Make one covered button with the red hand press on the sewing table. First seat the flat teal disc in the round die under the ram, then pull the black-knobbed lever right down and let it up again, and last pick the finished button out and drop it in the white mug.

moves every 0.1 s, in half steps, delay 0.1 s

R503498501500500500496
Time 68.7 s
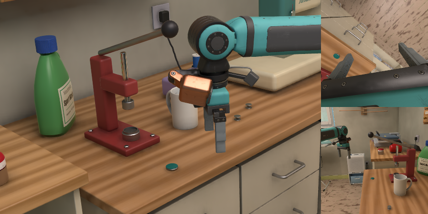C521 R521627524500600500511500401110

R499502509500502504500
R492510524500504511493
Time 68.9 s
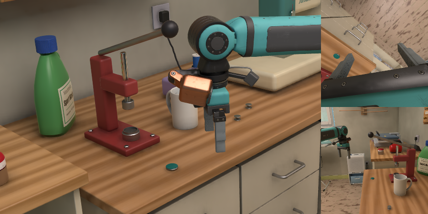C521 R521627524500600500511500401106

R485522544497506520500
R478534566498508529491
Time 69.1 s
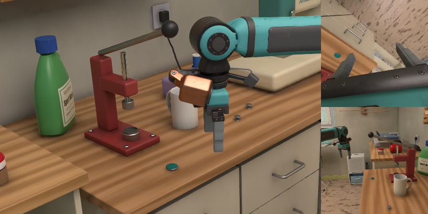C521 R520628527496600500510500400099

R472540584496512536500
R467542594499514541490
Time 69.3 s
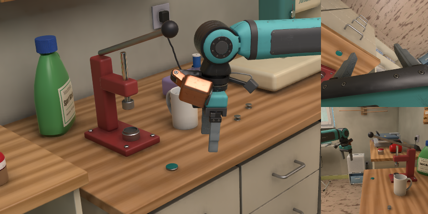C521 R518632533487599499507500400090

R466544601499516543500
R466544603500516545489
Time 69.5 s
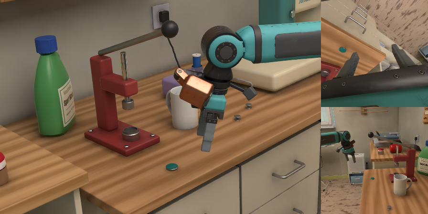C521 R514636542474597499502500400080

R466544607502516544500
R467542611504516544488
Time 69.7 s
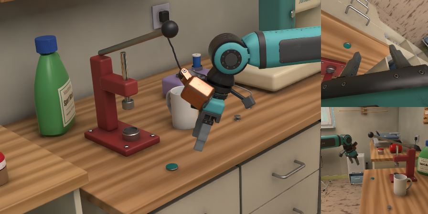C521 R511640551462592500497499400069

R467540615506516543500
R468540619506518543494
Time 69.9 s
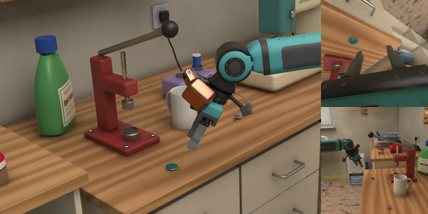C521 R508644561450587504492500400057

R466548607506516538500
R464560586506514532500
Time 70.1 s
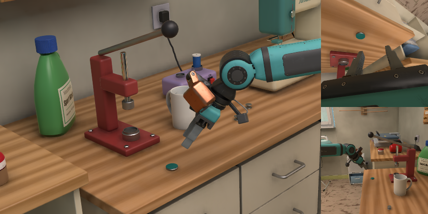C521 R505648572440579508487500401051

R466564558505508524500
R472556532504506516500
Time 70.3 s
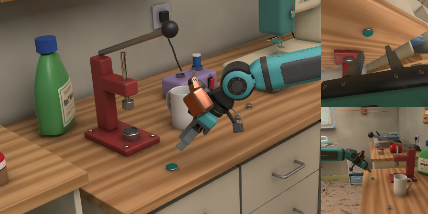C521 R502654579433573511483500401051

R483536513
R493518503
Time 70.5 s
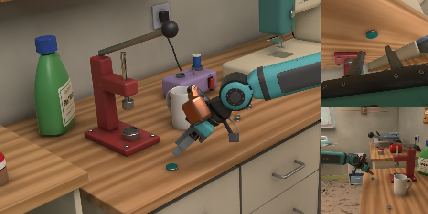C521 R499659582430570513482500402051

hold
hold
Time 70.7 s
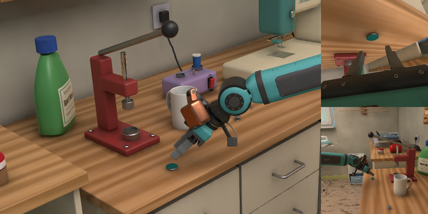C521 R498661582430570513482500402051

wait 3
R502494499
hold
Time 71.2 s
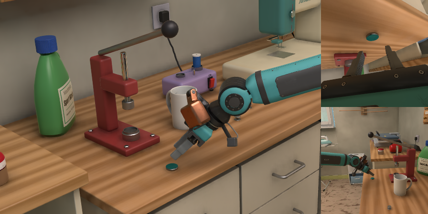C521 R498661582430570513482500402051

hold
hold
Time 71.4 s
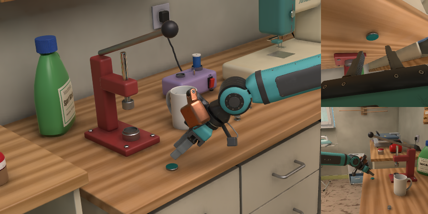C521 R498660582430570513482500402051

R502500499
R496510501
R490524502
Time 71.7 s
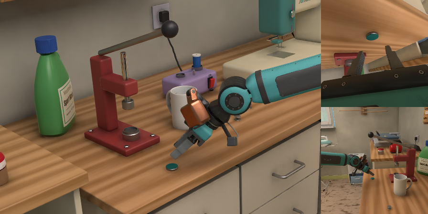C521 R498660582430570513482500402051

R484538504498498501500
R482544503
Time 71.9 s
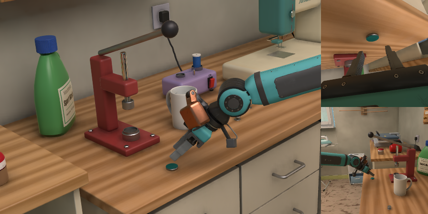C521 R497662582430570513482500402051

R484540504
R490530502
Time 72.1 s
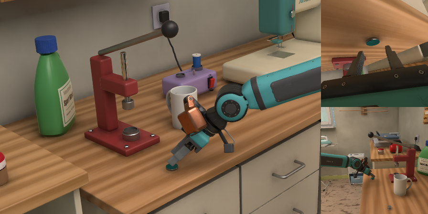C521 R496666582429570512482499402051

R498516501
hold
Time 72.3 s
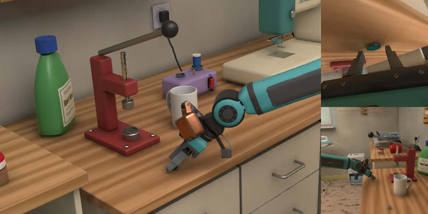C521 R494670583429570512482499402051

hold
hold
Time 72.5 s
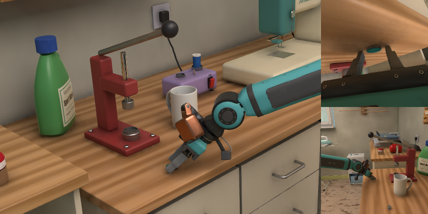C521 R494671583429570512482499402051

R500496500500500500460
R500496500500500500460
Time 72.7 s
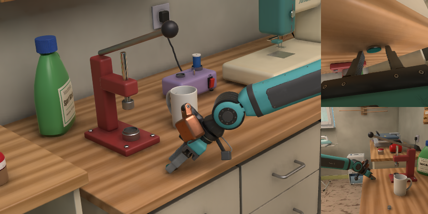C521 R494671583429570512482499402051

R502498499500500500460
R502498499500500500467
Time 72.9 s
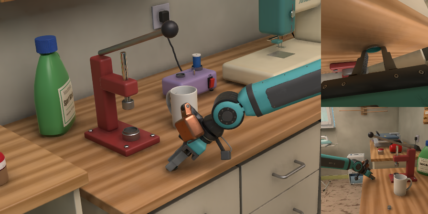C521 R494671583429570512482499402033

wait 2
R503486501
R501468504500502500500
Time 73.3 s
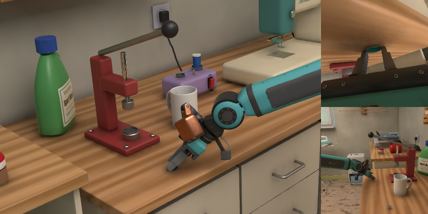C521 R494671583429570512482499402033

R494454513500510500500
R485454529502520499500
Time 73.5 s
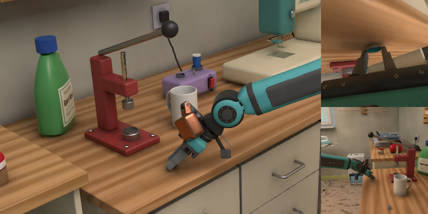C521 R494669583430570512482499402033

R476462543501530497500
R472474551499536498500
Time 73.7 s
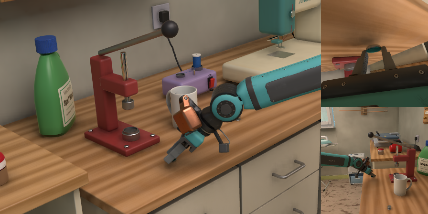C521 R493665585430570516477499403033

R472478551499540498500
R474474550501540502500
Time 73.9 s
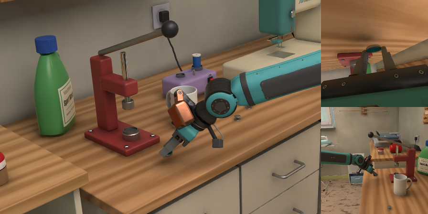C521 R490662590433571523467499406033

R478468549503540501500
R481462546503540503500
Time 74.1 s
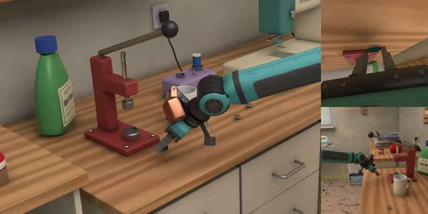C521 R487660594437571531455499411033

R481460546503540503500
R478458549503540503500
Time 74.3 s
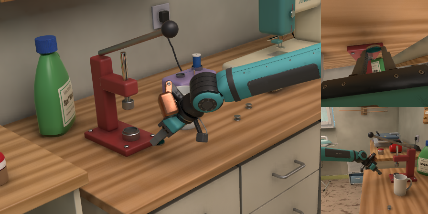C521 R486657599441571539444500417033

R470464556503534503500
R457476566503526503500
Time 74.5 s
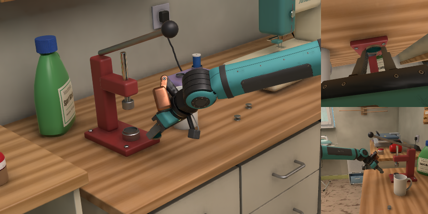C521 R484654603446570547434500425033

R453488563503516503500
R459498550
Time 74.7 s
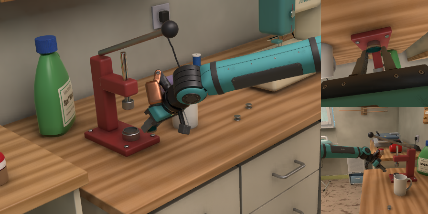C521 R480651609450569552428500431033

R475500531
R490498514
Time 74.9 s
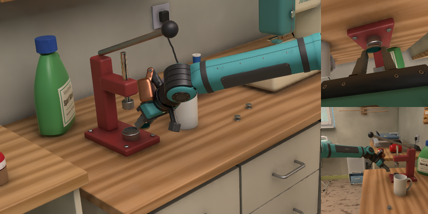C521 R475651614451569554425500433033

hold
hold
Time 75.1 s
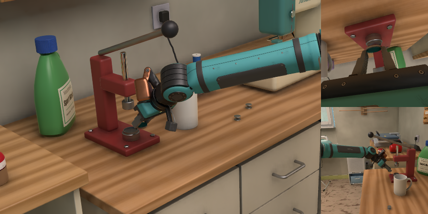C521 R474651616451568554425500433033

hold
R489504515
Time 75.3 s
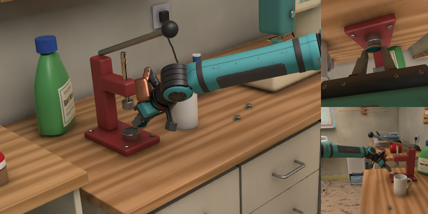C521 R474651616451568554425500433033

R476510533
R464518546
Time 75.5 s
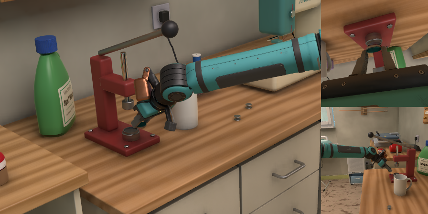C521 R473652618451568554425500433033

R462518547
R466516541
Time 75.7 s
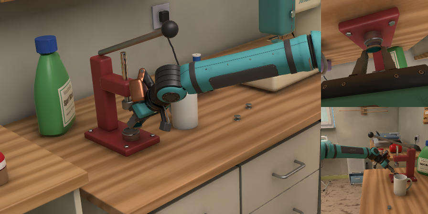C521 R469654622451568554425500433033

R475514529
R485512516
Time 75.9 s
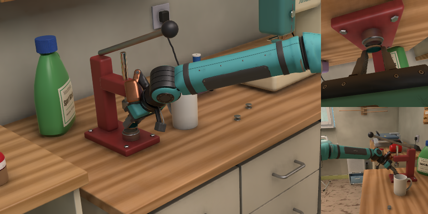C521 R466656626450567555426499433033

R500496500
R496500501500500500500
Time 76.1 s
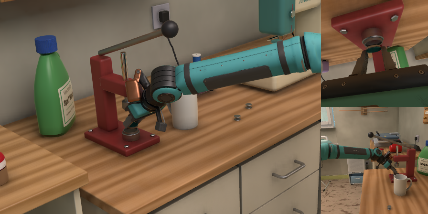C521 R467655625451568554426500433033

hold
R504496499
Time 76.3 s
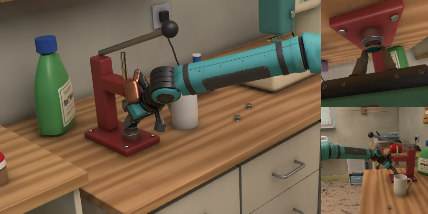C521 R466655626451568554426499433033

hold
R504496499503500501500
R502496499509500507500
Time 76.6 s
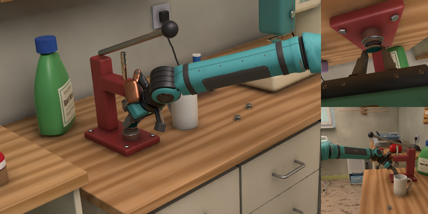C521 R466655626451568554426499433033

R500498500513502512500
R498504505516502513500
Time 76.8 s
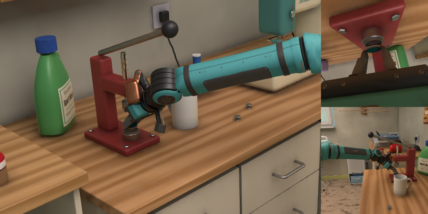C521 R466655626449565556425500433033

R494508507513500512500
R494510507509500507500
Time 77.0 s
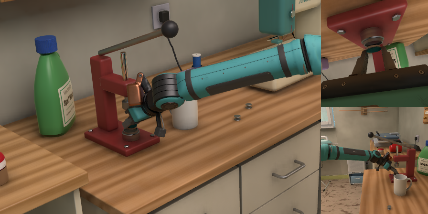C521 R466656627447560560425500434033

R495508504
R498506501
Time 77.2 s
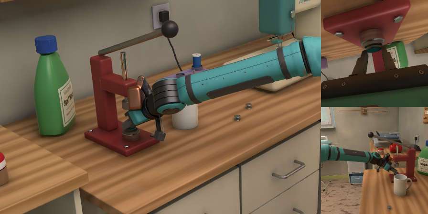C521 R465657627446557561425500434033

hold
R504500499
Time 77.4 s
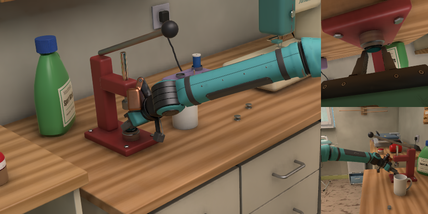C521 R464658628446557561425500434033

hold
hold
hold
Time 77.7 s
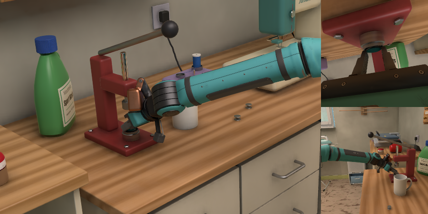C521 R465658627446557561425500434033

R502496499500500500513
hold
hold
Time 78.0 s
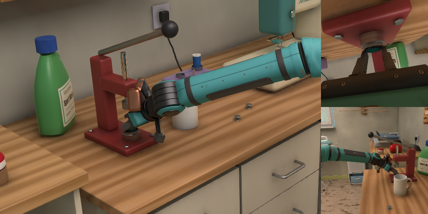C521 R465658627446557561425500434033

hold
R508494493
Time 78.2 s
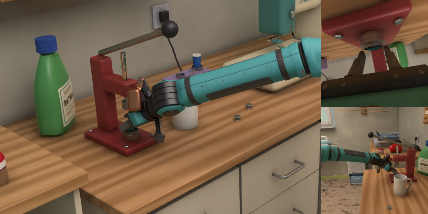C521 R465658628446557561425500434046

R523482476
R542470454
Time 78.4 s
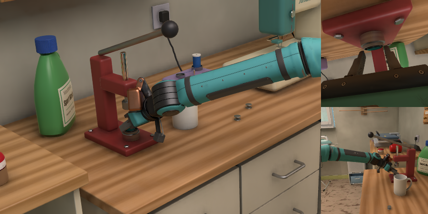C521 R465658628446557561425500434046

R565462430
R582458417500498500505
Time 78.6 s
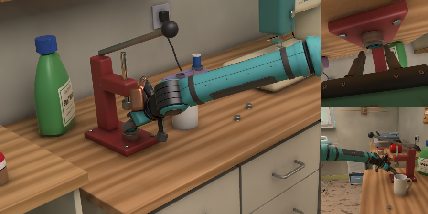C521 R468656624446557561425500434046

R589452414497498499500
R592442420497498497500
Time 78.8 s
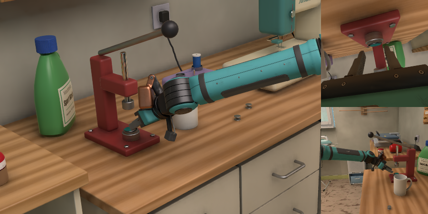C521 R475653617445557561425500434046

R592432426496498495500
R590424433493498494503
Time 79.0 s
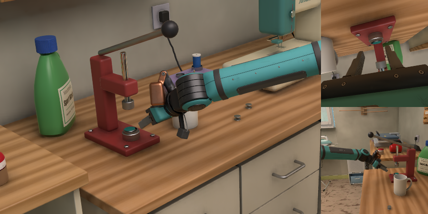C521 R483648609445558560426500433051

R588416439493496494500
R581408443491496493507
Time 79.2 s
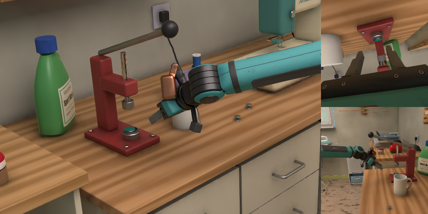C521 R491641603446560559426500433054

R574402446491496493500
R562394450490498491500
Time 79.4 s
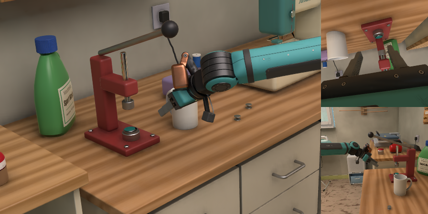C521 R499633598446562557427500431061

R550388451492500490500
R535380457490502491504
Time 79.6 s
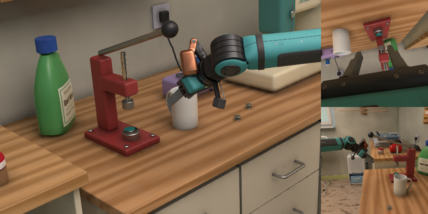C521 R505624593447565555428500431061

R519376461490502491500
R502374467489502489500
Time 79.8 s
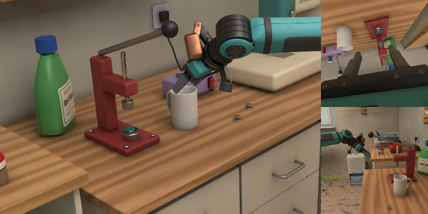C521 R508613589450568553427500431065

R486378475489504489500
R470386490490504491495
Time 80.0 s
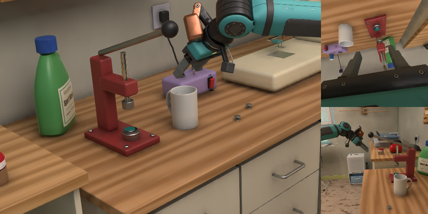C521 R509602585452571551427500432065

R456404513493504494500
R450428532494502496500
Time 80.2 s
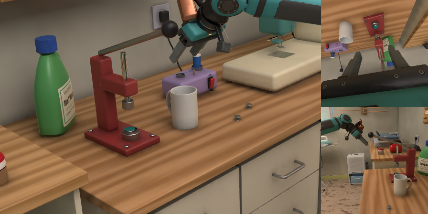C521 R507591584455575549426500433059

R454454541497502499500
R467474538
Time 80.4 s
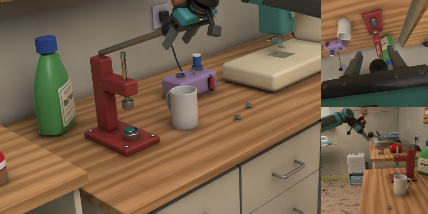C521 R502584586457576548426500433060

R483488522
hold
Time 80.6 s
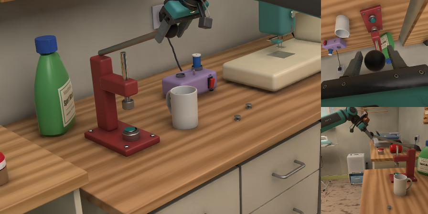C521 R498581590457577548425500433060

hold
hold
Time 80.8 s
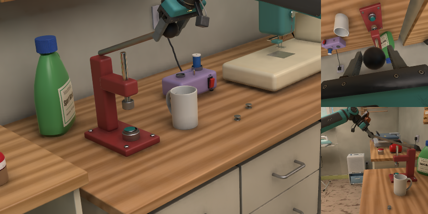C521 R497581591457577548425500433060

R504500500500500500492
R504502500500500500460
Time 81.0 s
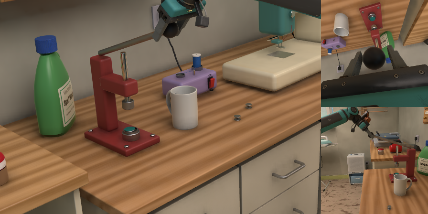C521 R497581591457577548425500433060

R504502500500500500460
R503502501500500500490
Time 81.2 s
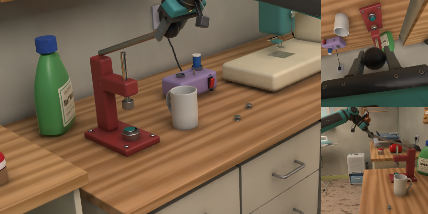C521 R497581591457577548425500433045

R503502501500500500490
R504504499500500500490
R505514496
R510532492
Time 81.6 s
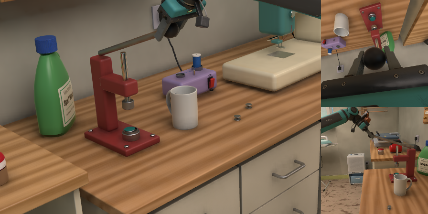C521 R497581591457577548425500433045

R515558488
R518582485
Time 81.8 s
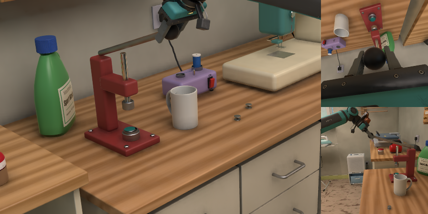C521 R498583590457576548425500433045

R518606485
R515620488
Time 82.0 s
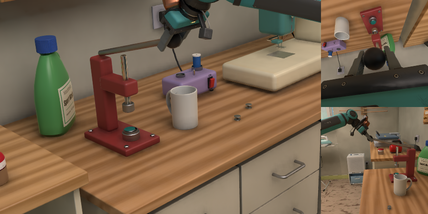C521 R499590589457576548425499433045

R510628492
R506630498
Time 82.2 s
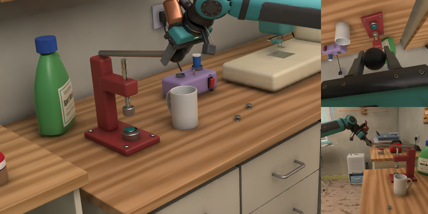C521 R500600587456576548425499434045

R500626504
R497620508
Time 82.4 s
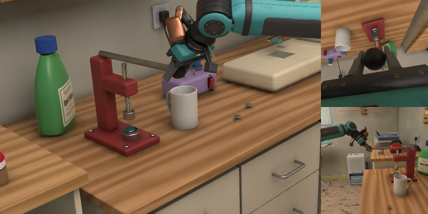C521 R501610587456576548425499434045

R494606511
R492592514
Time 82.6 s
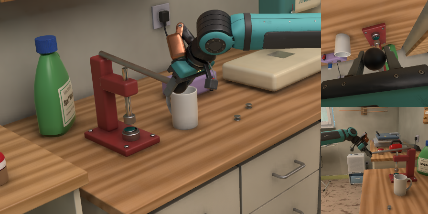C521 R500620587456576548425499433045

R492570514
R495550510
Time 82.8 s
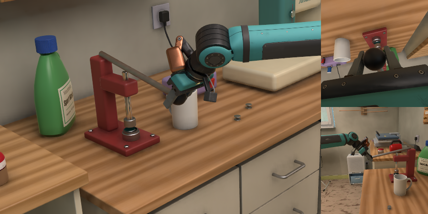C521 R500628588456576548425499433045

R497532508
hold
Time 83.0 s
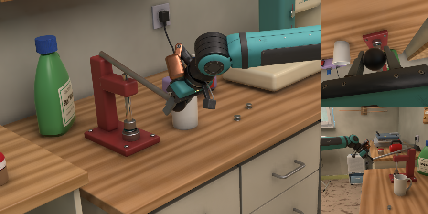C521 R499632589456576548425499433045

hold
hold
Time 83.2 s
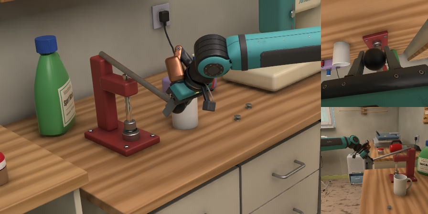C521 R499633589456576548425499433045

R497532508
R492548514
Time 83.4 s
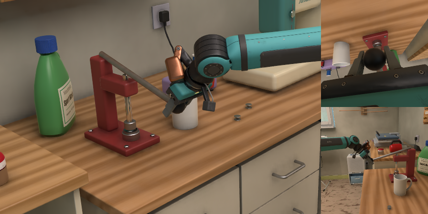C521 R499633589457576548425499433045

R492550514
R495536510
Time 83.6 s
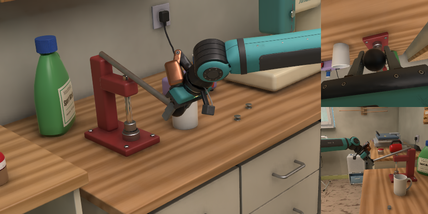C521 R498637590456576548426499433046

hold
R498520507
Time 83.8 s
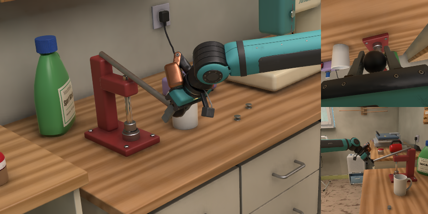C521 R498638590456576548425499433046

R501502502
R506482498
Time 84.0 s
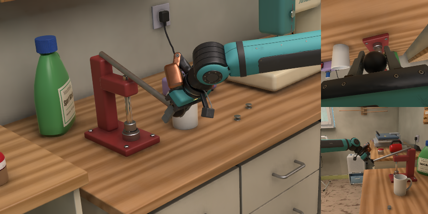C521 R498638590457576548425499433045

R510454494
R512432491
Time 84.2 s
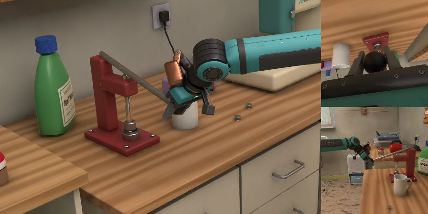C521 R499635589457577548425500433045

R514412491
R512398491
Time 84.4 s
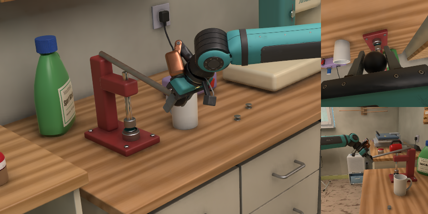C521 R500627588457577548425500433045

R507388495
R504384499
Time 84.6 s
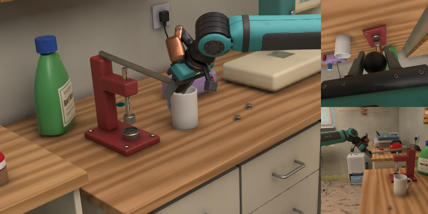C521 R501617587457577548425500433045

R500384504
R495388508
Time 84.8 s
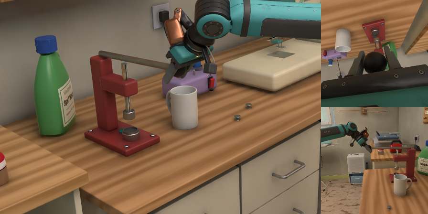C521 R501606587458577548425500433045

R492396512
R492408514
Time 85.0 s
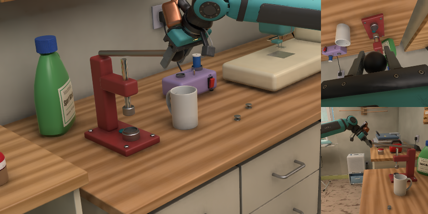C521 R500596588458577547425500433045

R492424512
R495442510
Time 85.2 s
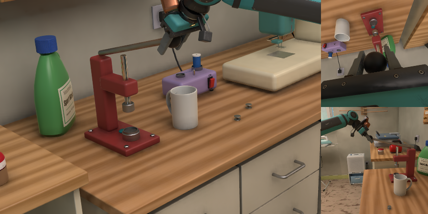C521 R498588590458577547425500433045

R500464504
hold
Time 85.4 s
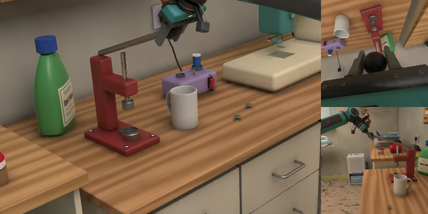C521 R497584591458577547425500433045

R506488498
hold
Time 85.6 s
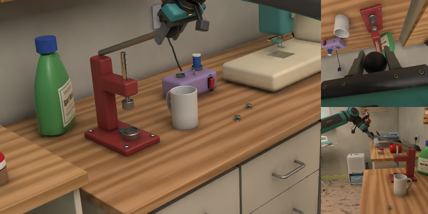C521 R497584591458577548425500433045

hold
R506488498501500502521
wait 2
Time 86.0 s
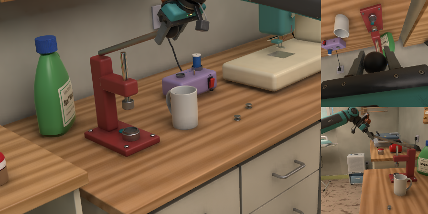C521 R497584591457577548425500433050

hold
R506504493500498500496
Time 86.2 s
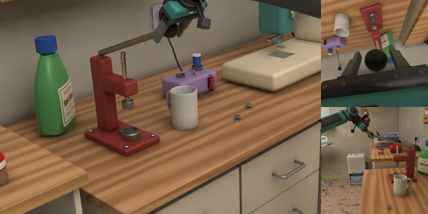C521 R498582591457576548425500433066

R523510483500494500500
R544518470500486500500
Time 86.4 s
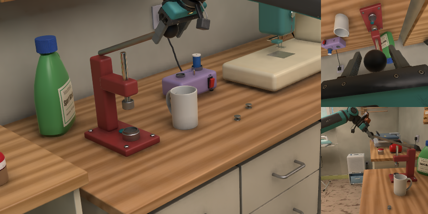C521 R498583591457577548426500433064

R564530461500478500500
R567540468501468502496
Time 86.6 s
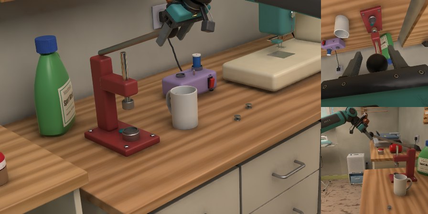C521 R501585588455577546428500431062

R553548486501462502500
R527552513501460502496
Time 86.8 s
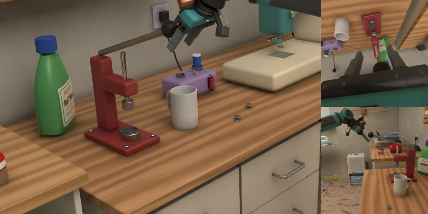C521 R507588585451576542435500424058

R502554538501458502500
R485554555501458502495
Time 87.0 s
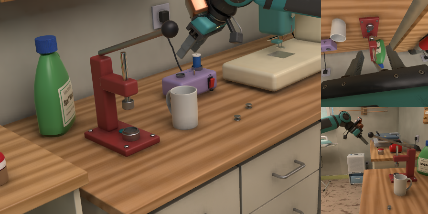C521 R510593585446576536445500417054

R477550564501458502500
R473548568501458502495
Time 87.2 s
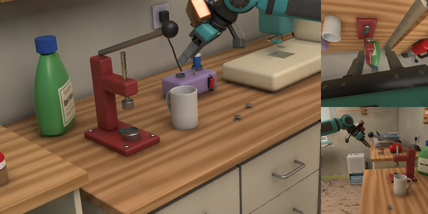C521 R509598590441575529457500410049

R470546567501458504500
R467548566501458504496
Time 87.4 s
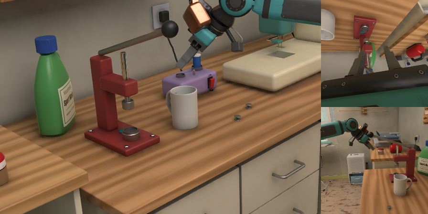C521 R506603596437575521469500405044

R467546564500456504500
R464546563500456504495
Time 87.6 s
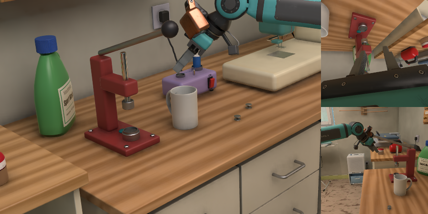C521 R503607602434574512482500402040

R464544563500458504500
R463542561501458504495
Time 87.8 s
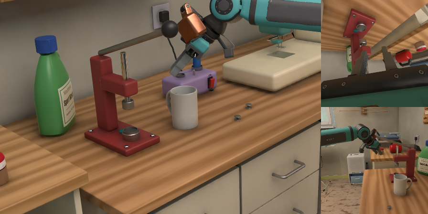C521 R500612608432574503496500400035

R461540560501458504500
R459540561500458504495
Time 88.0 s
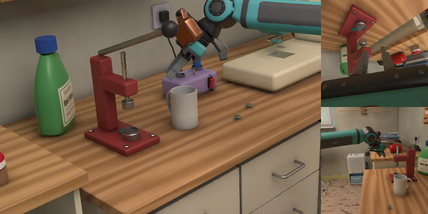C521 R496616614432573494509500400030

R456542559500458504500
R456540558500456504495
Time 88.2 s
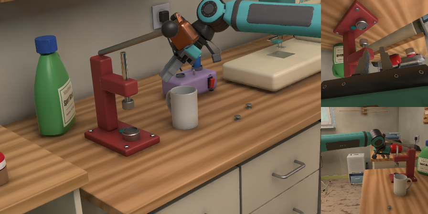C521 R492620619432572485522500403025

R455540556500456504500
R455538556498458505494
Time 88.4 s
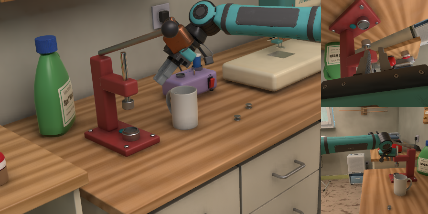C521 R488624625434571475535500406020

R453536556498458505500
R452536555497458503495
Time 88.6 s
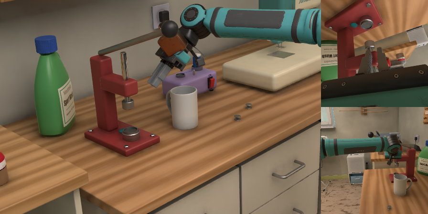C521 R484628631437570466548500412014

R450536555497458503500
R448536554495458504500
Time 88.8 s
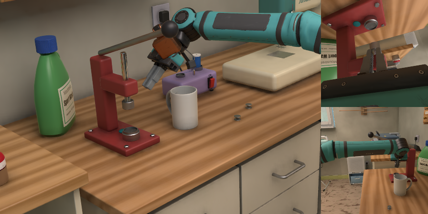C521 R479632636442569458559500419009

R448534554495458504500
R447546546494460507491
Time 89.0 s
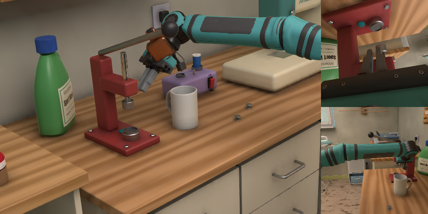C521 R474635641447568449569500428009

R450568532492464507500
R459586509488474509500
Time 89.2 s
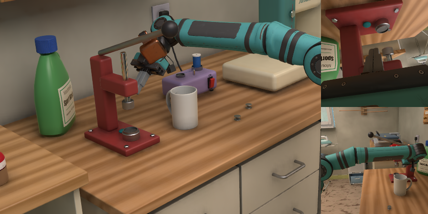C521 R469639646453567442578500438000

R470594488485484510500
R484580476486494509500
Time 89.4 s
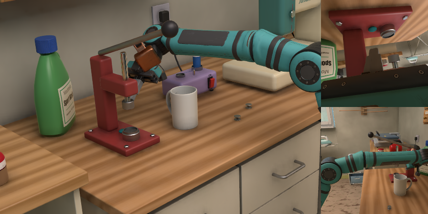C521 R465647648458563435584500446000

R493562477490498506500
R496538484495500504500
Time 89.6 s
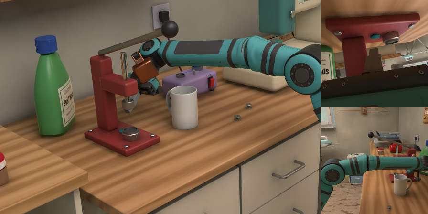C521 R463656646458559431585500448000

hold
hold
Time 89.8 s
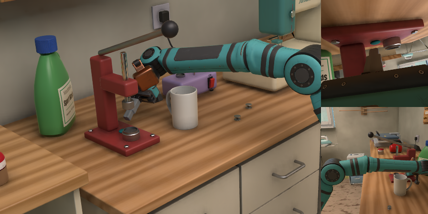C521 R462660644457556429585500448000

R504496499500500500500
hold
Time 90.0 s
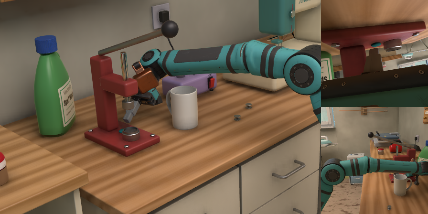C521 R462661644457556429585501448000

hold
R494498479498502501500
R484500459496504501500
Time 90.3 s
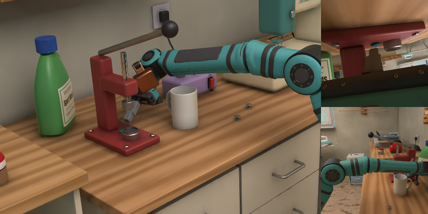C521 R462661644457556429585500448000

R476502443496506501500
R475504441496506501500
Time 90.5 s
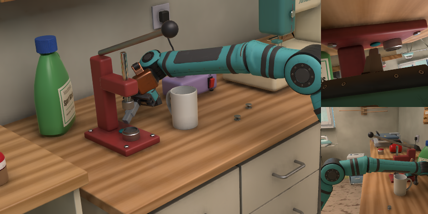C521 R461661641456555429585500447000

R480504454
R489504470
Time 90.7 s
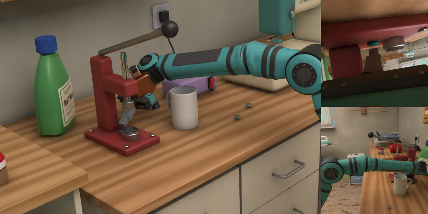C521 R458662636454554429584500446000

R495506487
R501508497
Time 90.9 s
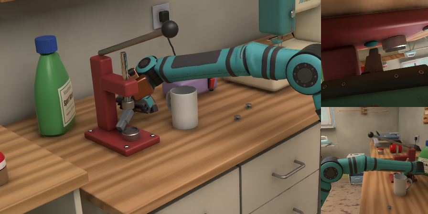C521 R456662633454554429584499445000

R510506509
R518502519
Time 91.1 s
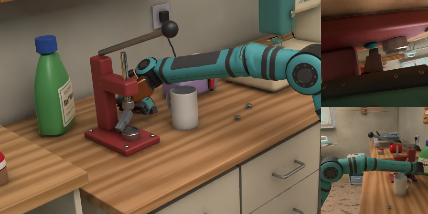C521 R456663632454554429584500445000

R524498525
R523496526
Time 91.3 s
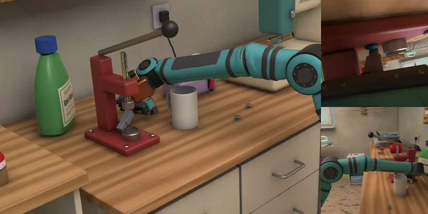C521 R457664634454554429584500445000

R515490518
R510482509
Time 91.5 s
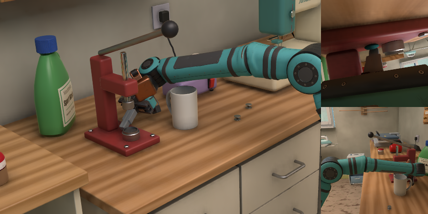C521 R459664636454554429584500445000

R508484505506498498500
R510490509510496494500
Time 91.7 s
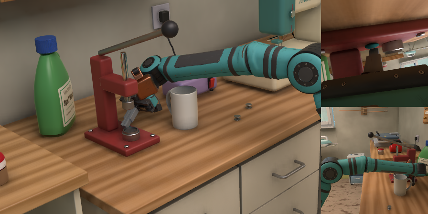C521 R460663638454554429584499445000

R513498517517492489500
R515500522523492487500
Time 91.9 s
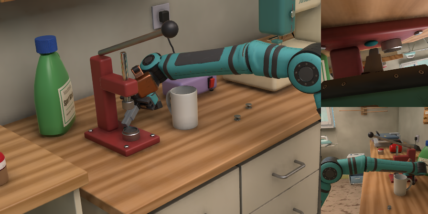C521 R461662638455556430584500446000

R516500526525490486500
R517498523525492486540
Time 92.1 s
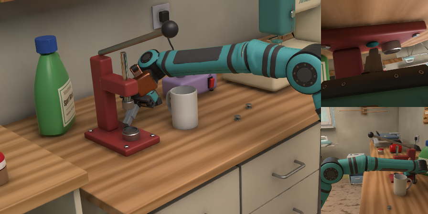C521 R462662641460562433586500448000

R514498520519492488500
R509498514514496492500
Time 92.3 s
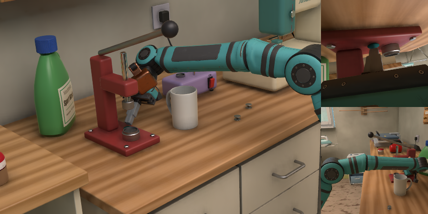C521 R463663643464569437587500451000

hold
R504498500504498499500
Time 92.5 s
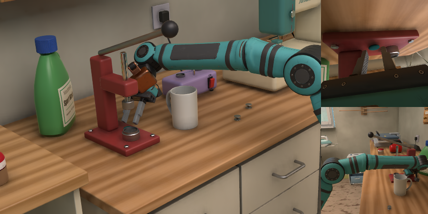C521 R464663645468573440588500452040

hold
hold
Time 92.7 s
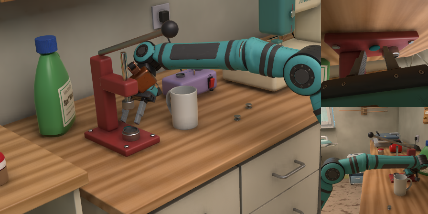C521 R464663645468574441588500452040

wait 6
R503496497
hold
hold
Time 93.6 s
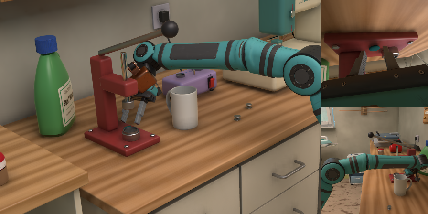C521 R465663645469574441588500453040

hold
R495504487500500500495
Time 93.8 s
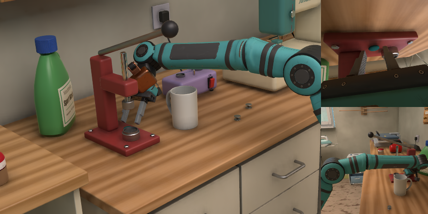C521 R465663645469574441588500453040

R489512476
R486514469
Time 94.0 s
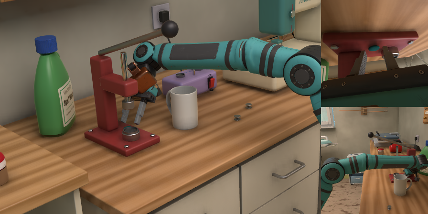C521 R464663644469574441588500453035

R487510473
R494504483
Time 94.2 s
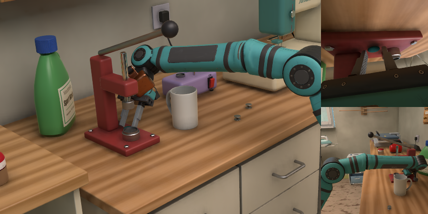C521 R462665641469574441588500453035

hold
hold
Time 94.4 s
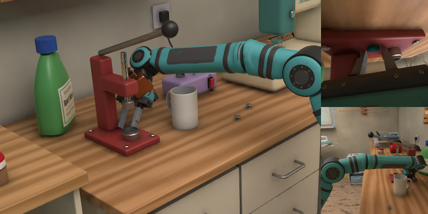C521 R462666640469574441588500453035

R501496497500502500465
hold
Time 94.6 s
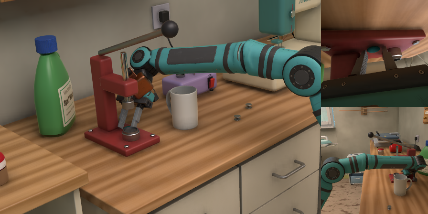C521 R462666640469574441588500453035

hold
hold
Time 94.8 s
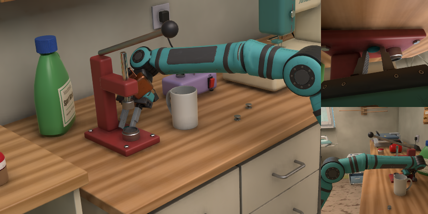C521 R461666640468574441588500452028

R504494500
R509474507500502500500
R515450516502506499500
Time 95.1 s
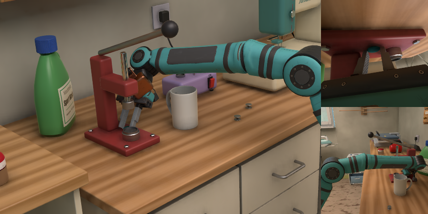C521 R462665640468574441588500452028

R520418524502512499500
R523394527504518500500
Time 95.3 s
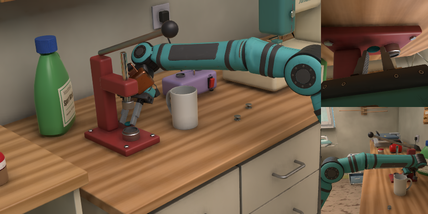C521 R463661642467575442587499450028

R529378530504524500500
R534376532504526499500
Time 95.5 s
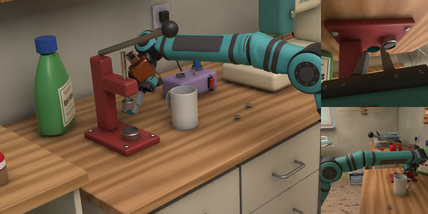C521 R465651645464575445584500445028

R545388534502532499500
R558408534502538499500
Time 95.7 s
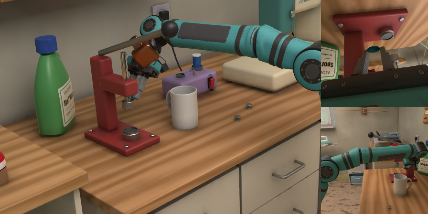C521 R468640648460576449578500438028

R573436528502542499500
R582462524502544499500
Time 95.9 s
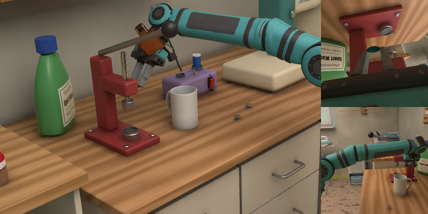C521 R473632651454576455570500429028

R585484521500546500500
R586492518500546500500
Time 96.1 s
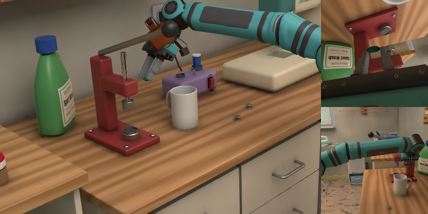C521 R481629653448576462560500420028

R589496520502546499500
R589498520502544499500
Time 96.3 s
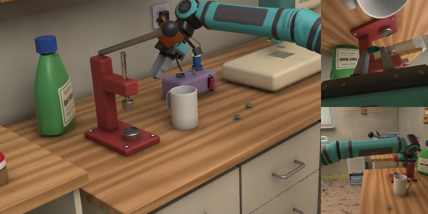C521 R489629655443576469547499412028

R586502517502542499500
R577506511500536500500
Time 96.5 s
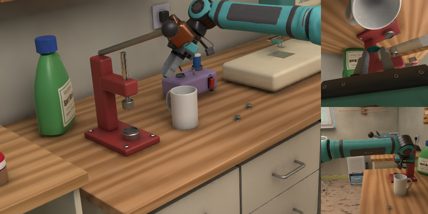C521 R497629657439576478534500406028

R556518500502526499500
R535528491
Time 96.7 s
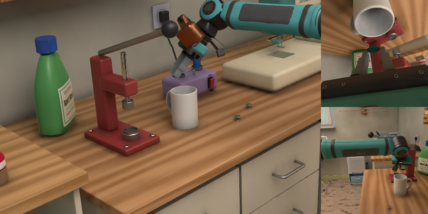C521 R503630658437576485524500403028

R517524487501506497500
hold
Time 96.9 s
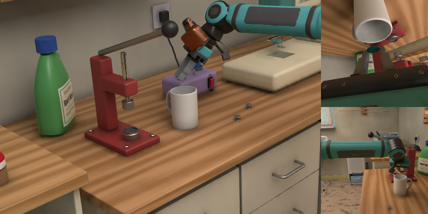C521 R506633657437577487520500402028

hold
hold
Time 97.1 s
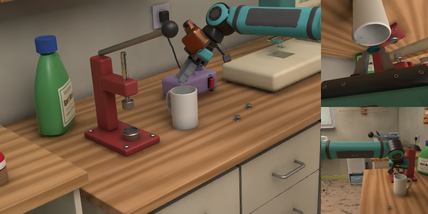C521 R506634656437577488519500402028

R504514500
R508530499499500503500
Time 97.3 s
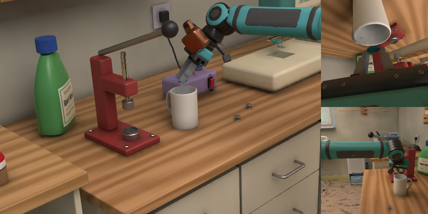C521 R506634656437577488519500402028

R508540499
R508536499
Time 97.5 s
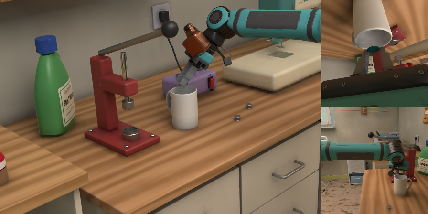C521 R507638657437577487519500402028

R506522498
R506508498500498500510
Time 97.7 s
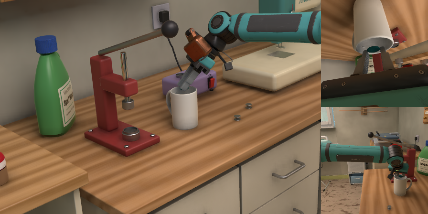C521 R507641657437576487519500402028

R503500497
hold
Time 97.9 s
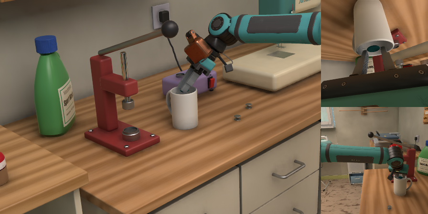C521 R507642657437576487520500402038

hold
R504494499
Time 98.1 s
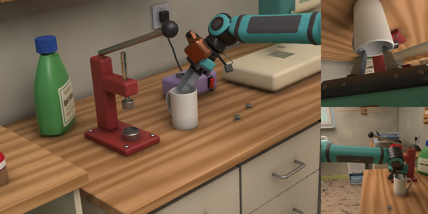C521 R507642656437576487520500402038

R506476500
R513456499500500500516
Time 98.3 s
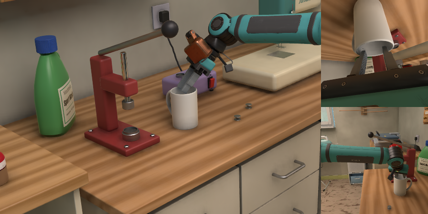C521 R507642657437576487520499402038

R522430502
R531412503502500499527
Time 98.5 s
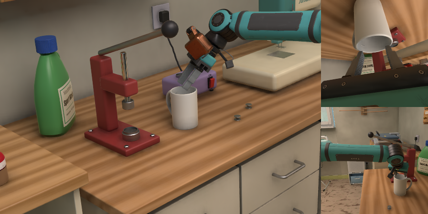C521 R508637657437576487520499402054

R539406507
R541412506500500500515
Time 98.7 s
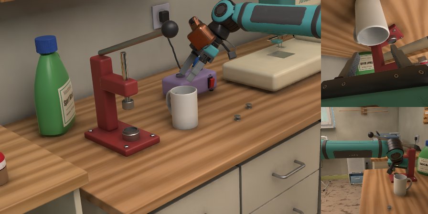C521 R511629657437577487520500402079

R536432505
R525452503
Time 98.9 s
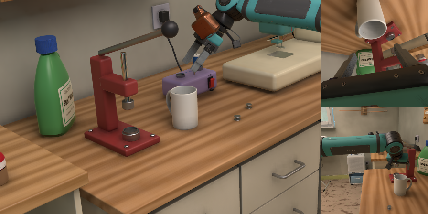C521 R515622658437577487520500402089

R515474501
hold
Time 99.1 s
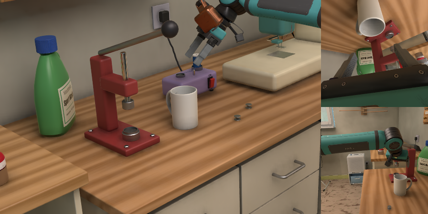C521 R517618658437577487520499402089

hold
hold
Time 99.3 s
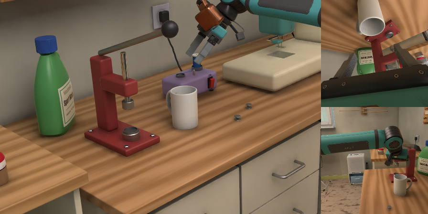C521 R517617658437577487520499402089

hold
hold
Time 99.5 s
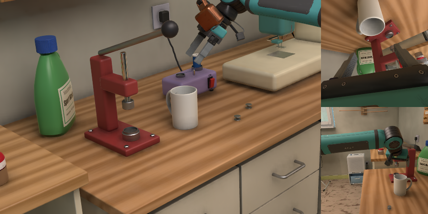C521 R517617658437577487520499402089

hold
hold
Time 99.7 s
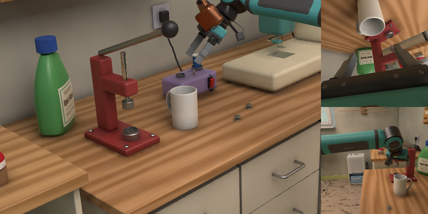C521 R517617658437577487520499402089

hold
hold
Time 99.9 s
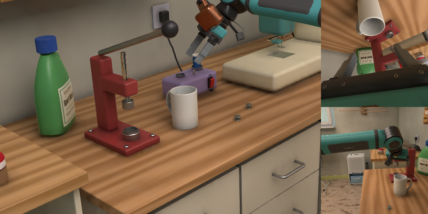C521 R517617658437577487520499402089

done
